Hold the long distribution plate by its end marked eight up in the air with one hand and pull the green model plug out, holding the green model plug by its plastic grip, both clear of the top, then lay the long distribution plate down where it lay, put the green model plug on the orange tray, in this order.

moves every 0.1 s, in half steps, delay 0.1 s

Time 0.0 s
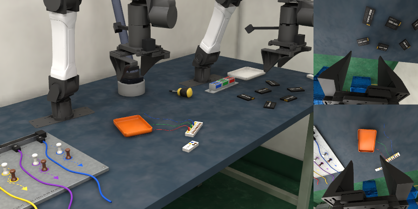C521 R482577503499600501580500560075 L594586551498600502580501560075

hold
L488506489498494502500
L471514473495482505500
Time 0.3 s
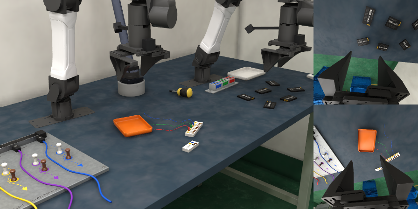C521 R482577503499600501580500560075 L593586550498600502580501560075

L447524450492466509500
L425530429491454512500
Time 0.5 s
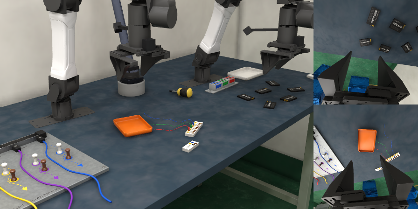C521 R482577503499600501580500560075 L590588547496600499575503566075

L410532414490444516500
L402532410492438521500
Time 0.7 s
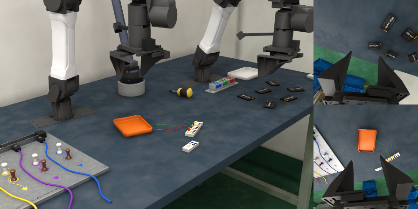C521 R482577503499600501580500560075 L583590540493600495563509577075

L398532411495436525500
L391532414498436528500
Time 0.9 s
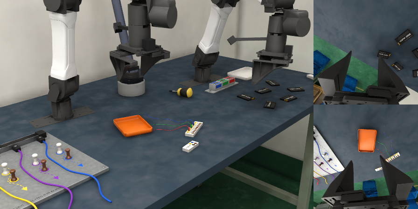C521 R482577503499600501580500560075 L573593531488599489544516588075

L392528422502440531500
L389522426505440534500
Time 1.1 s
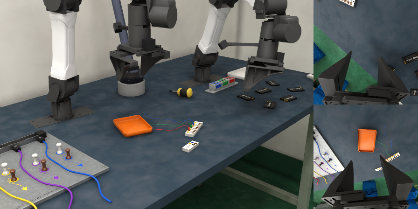C521 R482577503499600501580500560075 L563595523482597484523520595075

L388520430509440535500
L388520438513442537500
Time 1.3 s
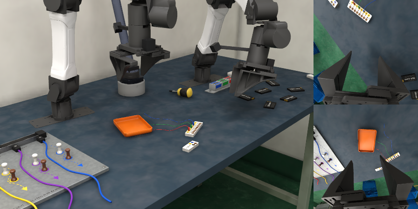C521 R482577503499600501580500560075 L556596517476595481506521598075

L397524448515446538500
L407528458517450536500
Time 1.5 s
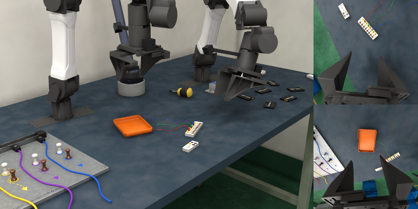C521 R482577503499600501580500560075 L545597511469593478484517597075

L421540469518458530500
L439556481515468524500
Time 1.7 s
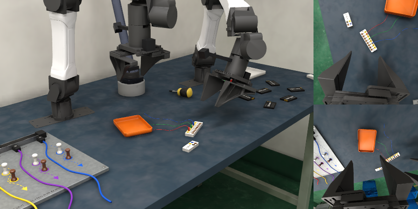C521 R482577503499600501580500560075 L534599505460589476462508592075

L461560492511480515500
L480552500
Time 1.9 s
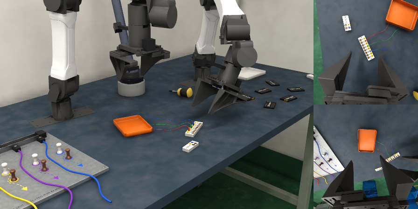C521 R482577503499600501580500560075 L529604504457587476453501588075

L491534502
L495520503504498503500
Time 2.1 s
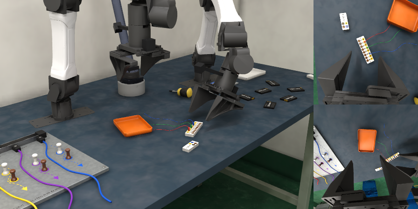C521 R482577503499600501580500560075 L528607504456587476452500588075

hold
hold
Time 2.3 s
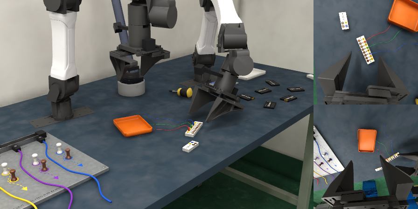C521 R482577503499600501580500560075 L528608504456587476452500588075

hold
L495512503
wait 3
L496512507502494502500
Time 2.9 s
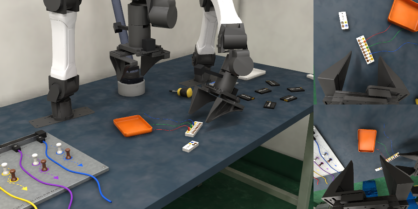C521 R482577503499600501580500560075 L528608504456587476452500588075

L497518514499494504500
L497534516503492505500
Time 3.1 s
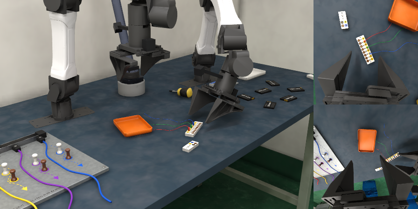C521 R482577503499600501580500560075 L528610504457587475452501588075

L496540509505492505500
L500534502
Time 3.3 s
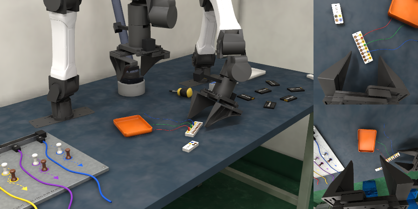C521 R482577503499600501580500560075 L528613507456587476452500588075

L498530500
L497524504
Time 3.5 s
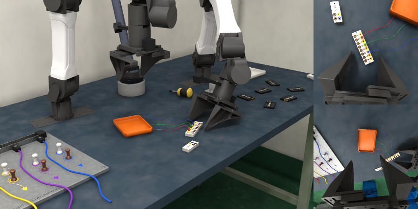C521 R482577503499600501580500560075 L528615506456586475451501587075

L498518502507492506467
L506520489
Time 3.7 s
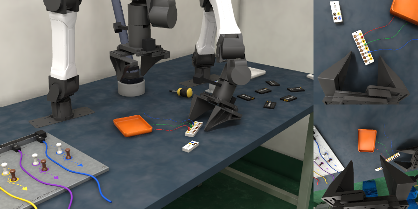C521 R482577503499600501580500560075 L528616506456586474452502588075

L512520480
L515518477
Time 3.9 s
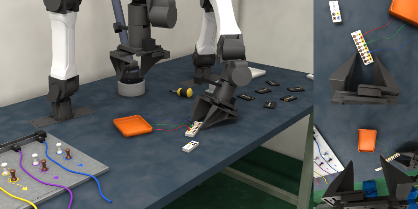C521 R482577503499600501580500560075 L528616505454585474451500587042

L512520484505492497460
L509520486503494496460
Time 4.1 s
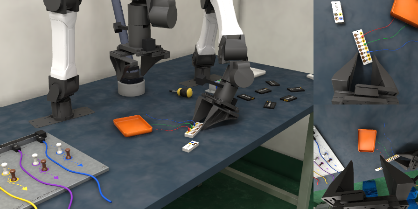C521 R482577503499600501580500560075 L529616505453585476451498587031

L510520492504492499490
L508520493504494499490
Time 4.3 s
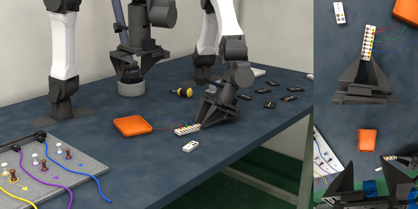C521 R482577503499600501580500560075 L529616504454585475451499587024

L508520493505494497490
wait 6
R497502504498488502460
R492504509495474505460
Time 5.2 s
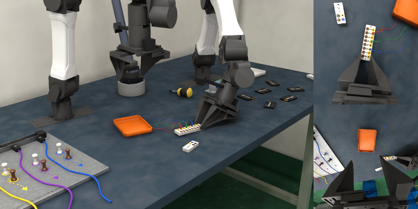C521 R482577503499600501580500560075 L529616504454585475451499587024

R489506514491458506460
R488506518490446508469
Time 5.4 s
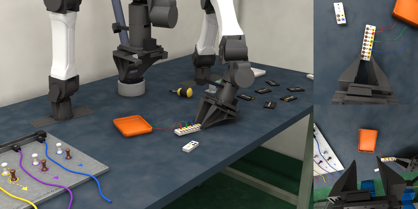C521 R482577503498600500577501563058 L529616504454585475451499587024

R488504518488436510500
R488504516487432512500
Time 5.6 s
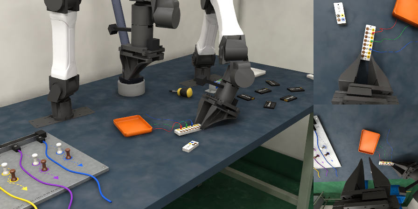C521 R481578505496600497567505574018 L529616504454585475451499587024

R491504514487432512500
R493502513487432514500 L507514495504494499500
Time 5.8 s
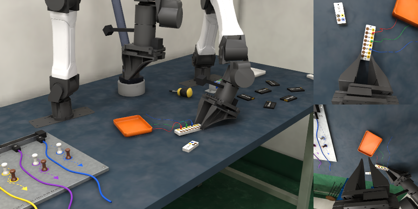C521 R480579506493599492549510587016 L529616504454585475451499587024

R496500511487432514500 L503482496500496498500
R498500512487430514500 L495446503498500500500
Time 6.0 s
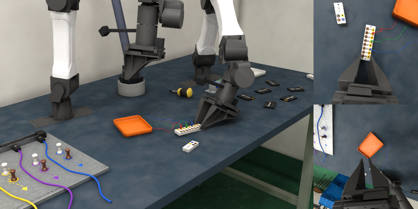C521 R479580508490598485522516596016 L529616504454585475451499587024

R500500510487430514500 L477420522495506503500
R502498509487432516500 L454408535492514507500
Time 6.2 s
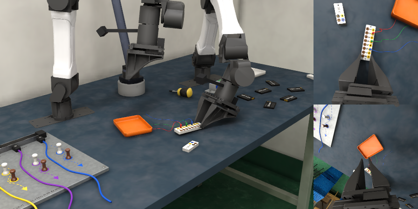C521 R479580509489597479498521598016 L528613505454585476451498587024

R504494509487434516500 L436408544488520510500
R506492509487434516500 L432420551490520510500
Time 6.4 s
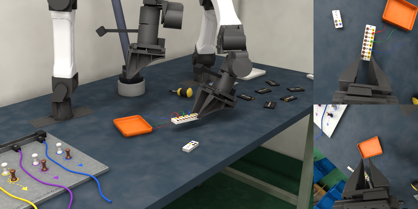C521 R479580510490596473475524594016 L525606508451584477455498589024

R508490512486432518500 L439440555494518509500
R511490515486432518500 L451458549496516509500
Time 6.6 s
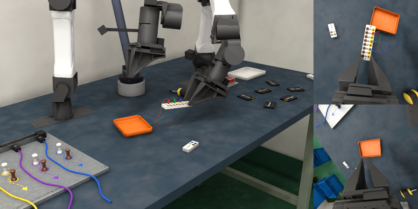C521 R480579511491594468459525588016 L520600511448582476459501591024

R513490515484434517500 L464470537496512507500
R515490517484434519500 L474476527497508505500
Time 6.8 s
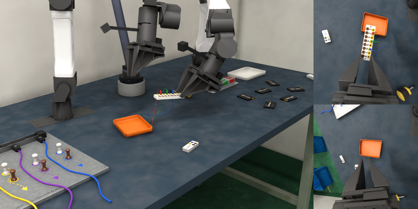C521 R481579512493592462439526575016 L515595516445581478464501593024

R518490520482434519500 L484480517497506504500
R520488523482434519500
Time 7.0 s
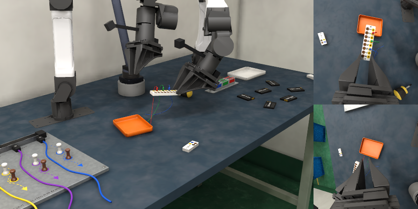C521 R483578514497589455419524554016 L512593519443580479467501594024

R519488524482434519500
R521488529479436520500
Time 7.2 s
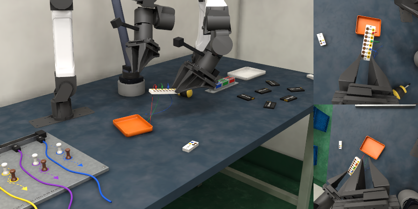C521 R484577516500587451410522538016 L512593519443580480468501595024

R522490533477436520500
R528492534477438522500
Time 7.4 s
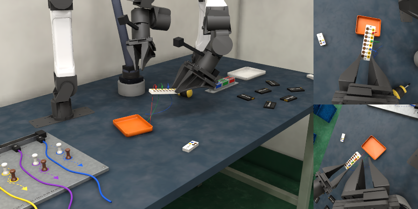C521 R487576520507584445402515511016 L512593519443580480468501595024

R544502526476444528500
R562510515473454529500
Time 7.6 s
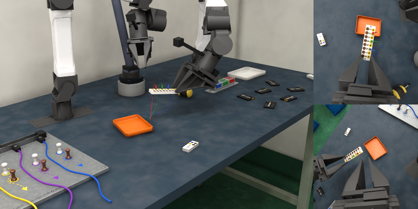C521 R489575523513580442401508490016 L512593519443580480468501595024

R571524494478472526500
R570528478486490519500
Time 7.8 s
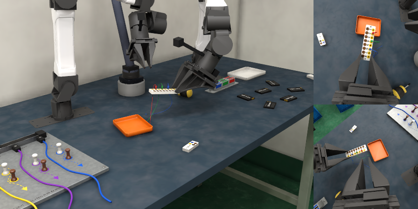C521 R493575524514578438403499477016 L512593519443580480468501595024

R552522468492502511500
R536516475495504505500
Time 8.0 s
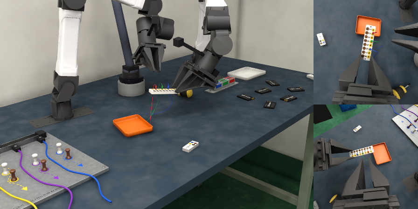C521 R499578523513575435405489469016 L512593519443580480468501595024

R519508488
R513504495500500502500 L493488505
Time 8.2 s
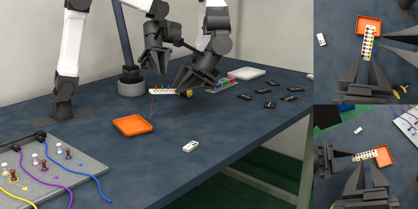C521 R504581520509573433405485471016 L512593519443580480468501595024

R509500498
hold
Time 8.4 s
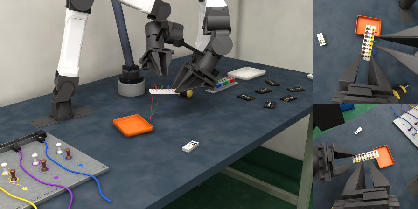C521 R504581520508573433405484471016 L512593519443580480468501595024

hold
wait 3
R500506490499494494500
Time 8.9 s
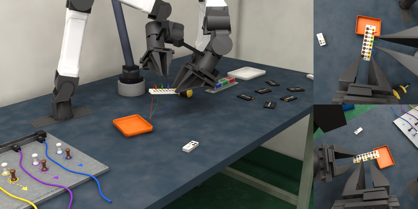C521 R504581519508574433405484471016 L512593520443580480468501595024

R496514481502490488500
R490522478503490486500
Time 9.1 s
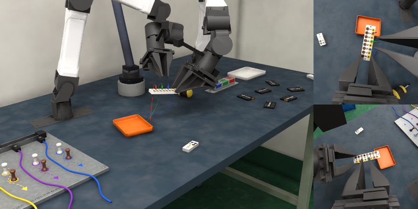C521 R505582519511573433406486469016 L512593519443580480468501595024

R493522482
R494526489499496496500
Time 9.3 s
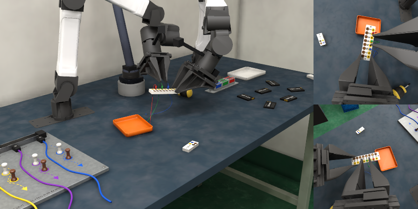C521 R504585517516574435406491466016 L512593520443580480468501595024

R495526493498498502500
R495516497
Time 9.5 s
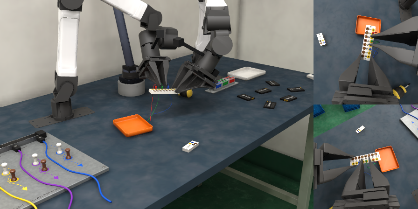C521 R503588516517574435407491466016 L512593520443580480468501595024

R498504498498500502500
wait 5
R499504496498500502484
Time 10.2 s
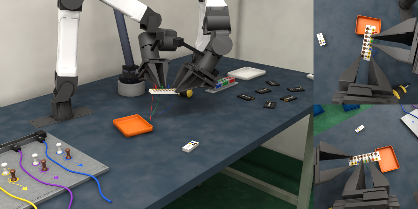C521 R503588516517574435407491465016 L512593520443580480468501595024

hold
hold
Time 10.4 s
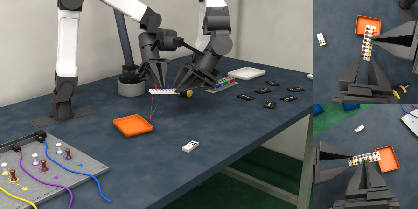C521 R503588516517574435407491466007 L512593520443580480468501595024

hold
hold
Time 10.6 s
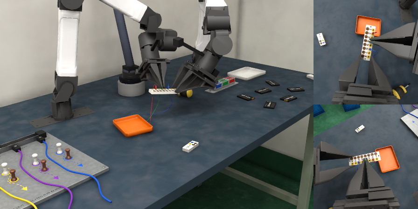C521 R503588516517574435407491465003 L512593520443580480468501595024

hold
R503490495495500497500 L500508508503500496500
R508480491493500492500 L506526511508500489500
R512472490492500490500 L509536516511500486500
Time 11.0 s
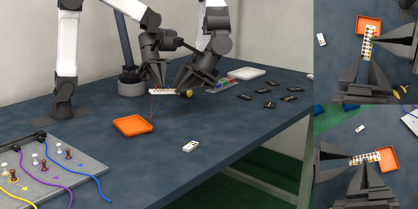C521 R503588516517574435407491465003 L512593520443580480468501595024

R513466488490498490500 L512542519515498485500
R515462489488498487500 L512546523518498483500
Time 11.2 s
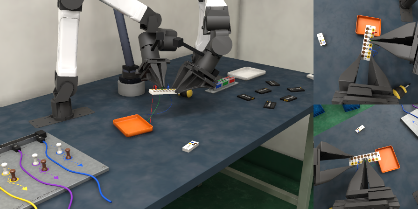C521 R503588516517574435407491465003 L512593519444581480468501595024

R515458489487500485500 L513550525
R515454489 L515554528518500481500
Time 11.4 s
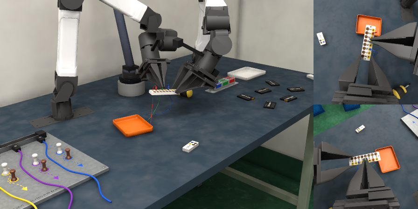C521 R504588516517574435407491465003 L512594519445581480467501595024

R517450487485500483500 L514556530520500482500
R513456488 L512550529522500484500
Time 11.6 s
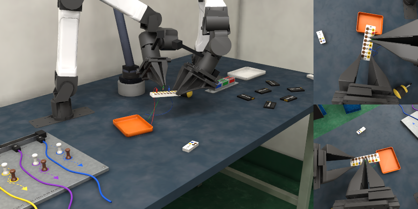C521 R505586516519571433407492465003 L513596520449584481467501594024

R508470491492500490500 L509534524
hold
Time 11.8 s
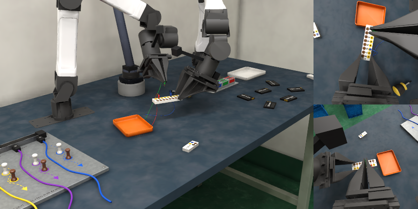C521 R505583515522569431406494465003 L515600522452587486467497594024

L500512510
hold
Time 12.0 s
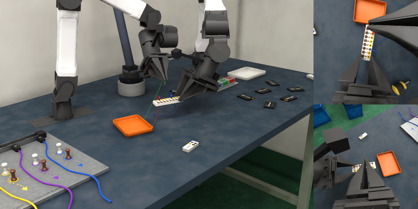C521 R506583515522568430406494465003 L515601523453587487467496594024

hold
R492504488507506504500 L514510482502494500500
R478522477518512510500 L531516458499484504500
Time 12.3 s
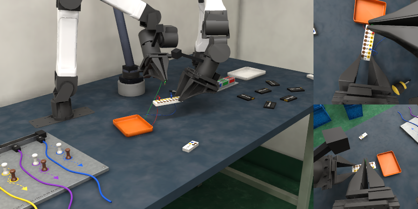C521 R505583515522568430406494465003 L515601523453587487466496594024

R465540462533520519500 L554526430497476505500
R454554456542524523500 L573532415493472505500
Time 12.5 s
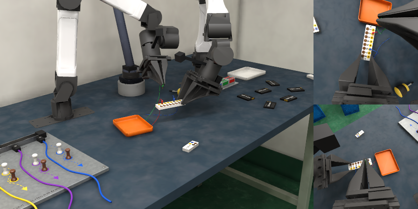C521 R503586512515574434405492470003 L518603519453587485461495592024

R444562456552528523500 L577538416493472505500
R441558467555530520500 L569540435495478505500
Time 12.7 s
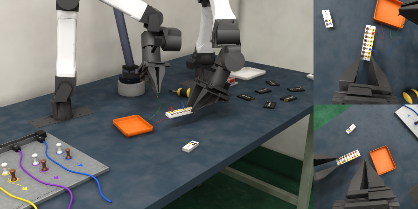C521 R500590508506581442404489475003 L524606513453586480455496589024

R443550480558532516500 L549544459501482504500
R445542489559532510500 L536544477504484503500
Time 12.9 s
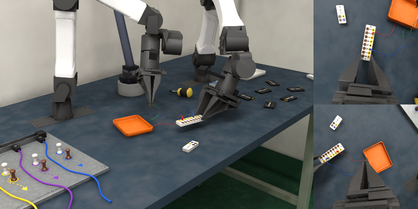C521 R495596505495591458402487483003 L530610507454585475450498586024

R450534496562532505500 L525540487
R459524502562532499500 L520532490504488503500
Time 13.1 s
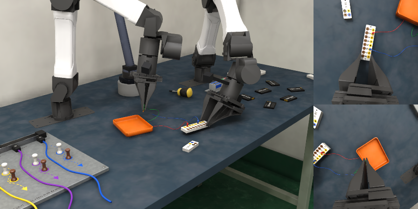C521 R489601503487597478402485491003 L533614505455585474447498585024

R468516508559532492500 L515524495
R475506511558534488500
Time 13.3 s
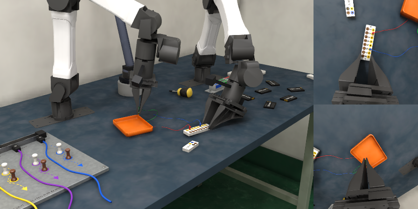C521 R485605504486599505401486501003 L535616503455585473446498584024

R483498513552532484500
R490490510549530482500 L508520502
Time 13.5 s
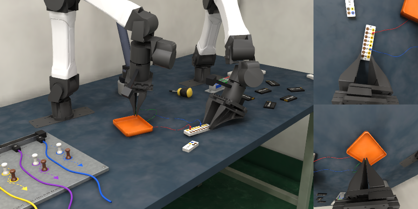C521 R483605504491597521401489508003 L535616503455585473446498584024

R496488507539526482500
R499486506530522482500
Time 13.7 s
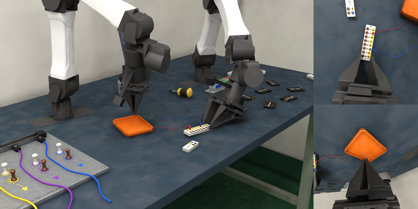C521 R482605505502592540402493519003 L535616503455585473446499584024

R499488504521516486500
R500490502517510489500
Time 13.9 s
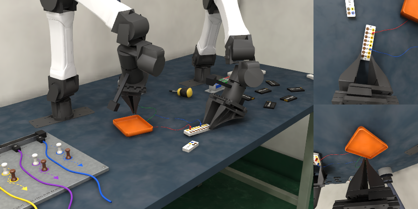C521 R483604505508588546403496524003 L535616503455585473446499584024

R500492502509506494500
hold
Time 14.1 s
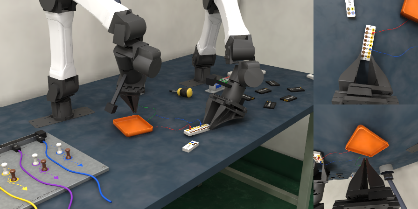C521 R483603505514585551404499528003 L535616503455585473446499584024

hold
hold
L508520502506490501521
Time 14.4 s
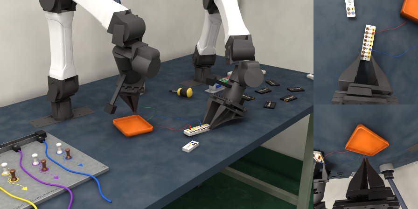C521 R483603505514585551404498529003 L535616503455585472446499584024

hold
L510520500
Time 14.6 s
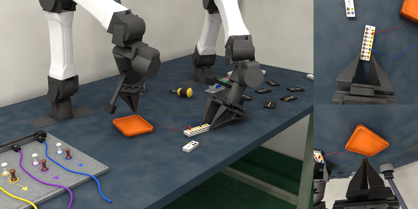C521 R483603505514585551404498529003 L534615504453584473446497584041

L516522491505490495500
L507514497503492495500
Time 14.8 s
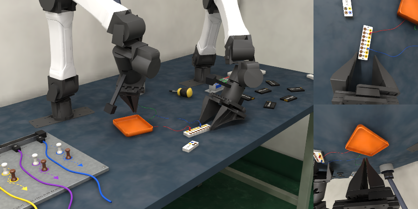C521 R483603505514585551404498529003 L534615505453584473447497584045

L492502509499496494500
L483496523497498493500
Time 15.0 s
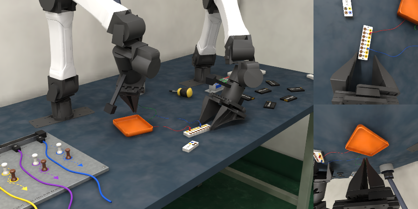C521 R483603505514585551404498529003 L534615505452584474447497585045

L474494535501498496500
L474494537504498499500
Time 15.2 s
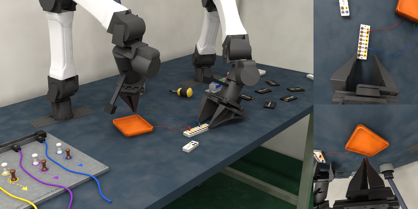C521 R483603505514585551404498529003 L532615506454584472448500585045

L479496530
L487498522
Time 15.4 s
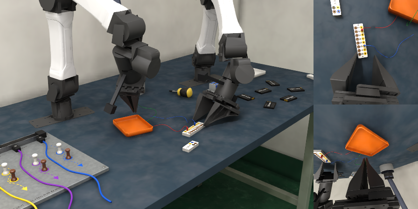C521 R483603505514585551404499529003 L530615510453584473450500586045

L493502515
hold
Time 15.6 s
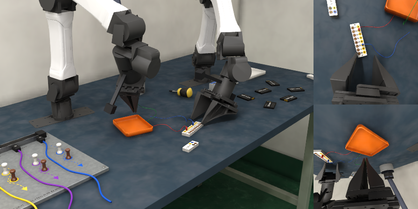C521 R483603505514585551404499529003 L528614512454584472450501587045

hold
hold
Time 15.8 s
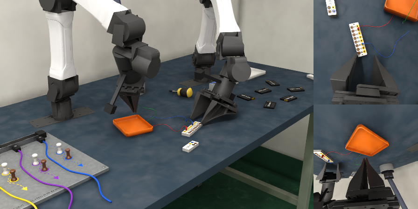C521 R483603505514585551404499529003 L528615513454584473451501587045

R488514499500500500500 L498478500502494500500
R480530496498500500500 L500452498498498500500
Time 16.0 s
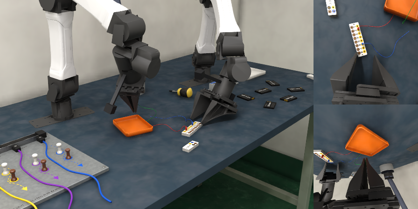C521 R483603505514585551404499529003 L528615513454584472451501587045

R476546497500500502500 L511428506498498500500
R482550498 L525416517
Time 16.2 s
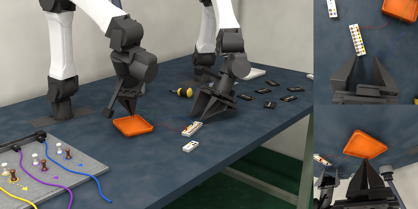C521 R480607505514585551404498529003 L528610513454584473451501587045

R488546499502500502500 L537422536
R494538501 L545440550498498502500
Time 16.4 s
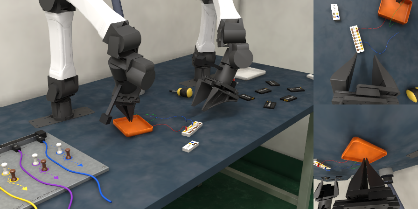C521 R479610505514585551404498529003 L530605515454585473451501587045

R496526499 L538454551500500502500
L527464547
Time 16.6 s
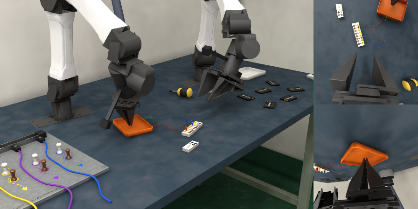C521 R479613505513585552404498529003 L534599519455584472450502586045

L517474536
L511482525500500502500
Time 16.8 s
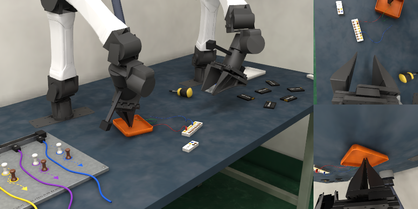C521 R479614505513585552404498529003 L538596524454585472450501587045

L505488515
hold
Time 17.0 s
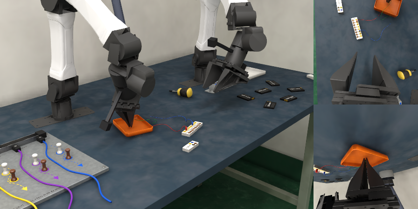C521 R479614505513585552404498529003 L539594526454584472450501587045

hold
hold
R496506501500498502515
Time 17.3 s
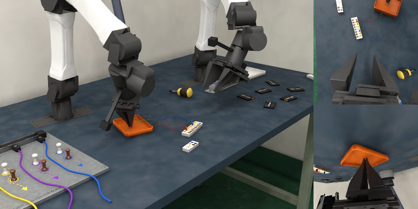C521 R479614505513585552404498529003 L539594526454584472450501587045

hold
hold
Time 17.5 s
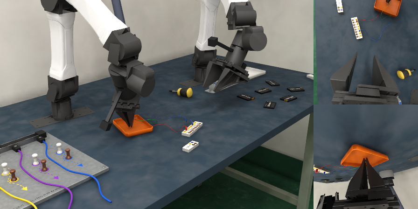C521 R479614505513585552404498529004 L539594526454584472450501587045

R496506499
R498490498500500500500
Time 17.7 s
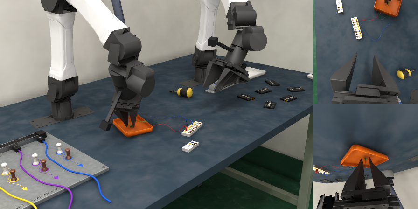C521 R479614505513585551404497529018 L539594526454584472450501587045

R501464496498500498500
R503432495496502497500
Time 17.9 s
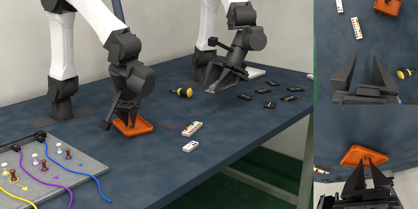C521 R479614505513585552404497529018 L539594526454584472450501587045

R508406493493502494500
R505400495491504494500
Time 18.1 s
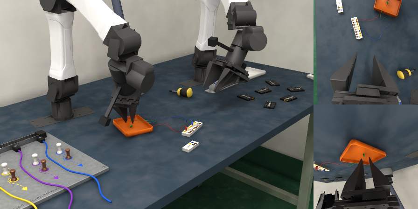C521 R479611505513584552404496529018 L539594526454584472450501587045

R500412498491504494500
R498432502493504496500
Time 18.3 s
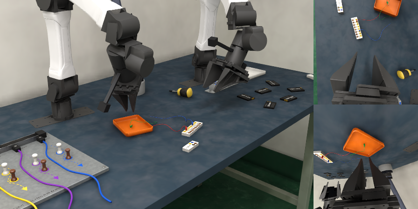C521 R479602505515585550405499530018 L539594526454584472450501587045

R497452504495502497500
R498468502
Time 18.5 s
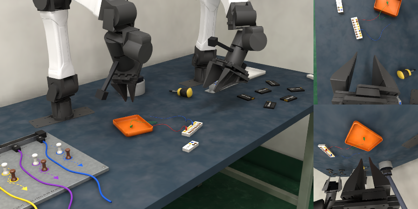C521 R479594505517586548405501531018 L539594526454584472450501587045

hold
hold
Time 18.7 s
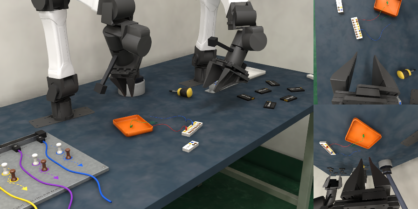C521 R479590505518586547405502532018 L539594526454584472450501587045

hold
hold
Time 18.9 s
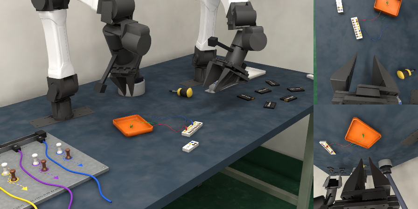C521 R479590505518586547405502532018 L539594526454584472450501587045

hold
hold
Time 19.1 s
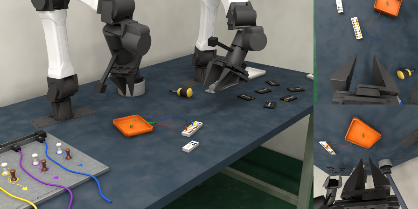C521 R479590505518586547405502532018 L539594526454584472450501587045

hold
hold
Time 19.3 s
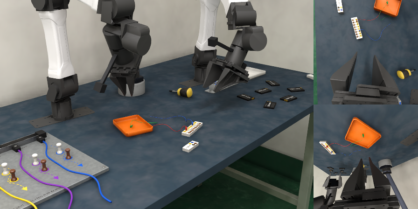C521 R479590505518586547405502532018 L539594526454584472450501587045

hold
hold
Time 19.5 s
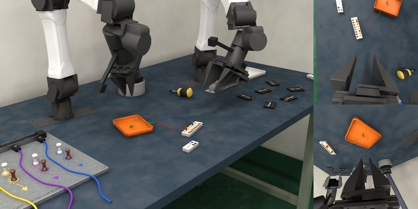C521 R479590505518586547405502532018 L539594526454584472450501587045

hold
hold
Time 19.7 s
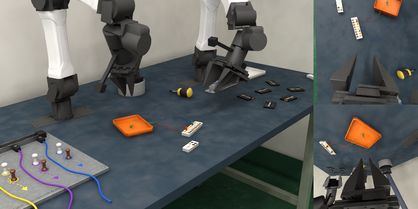C521 R479590505518586547405502532018 L539594526454584472450501587045

done
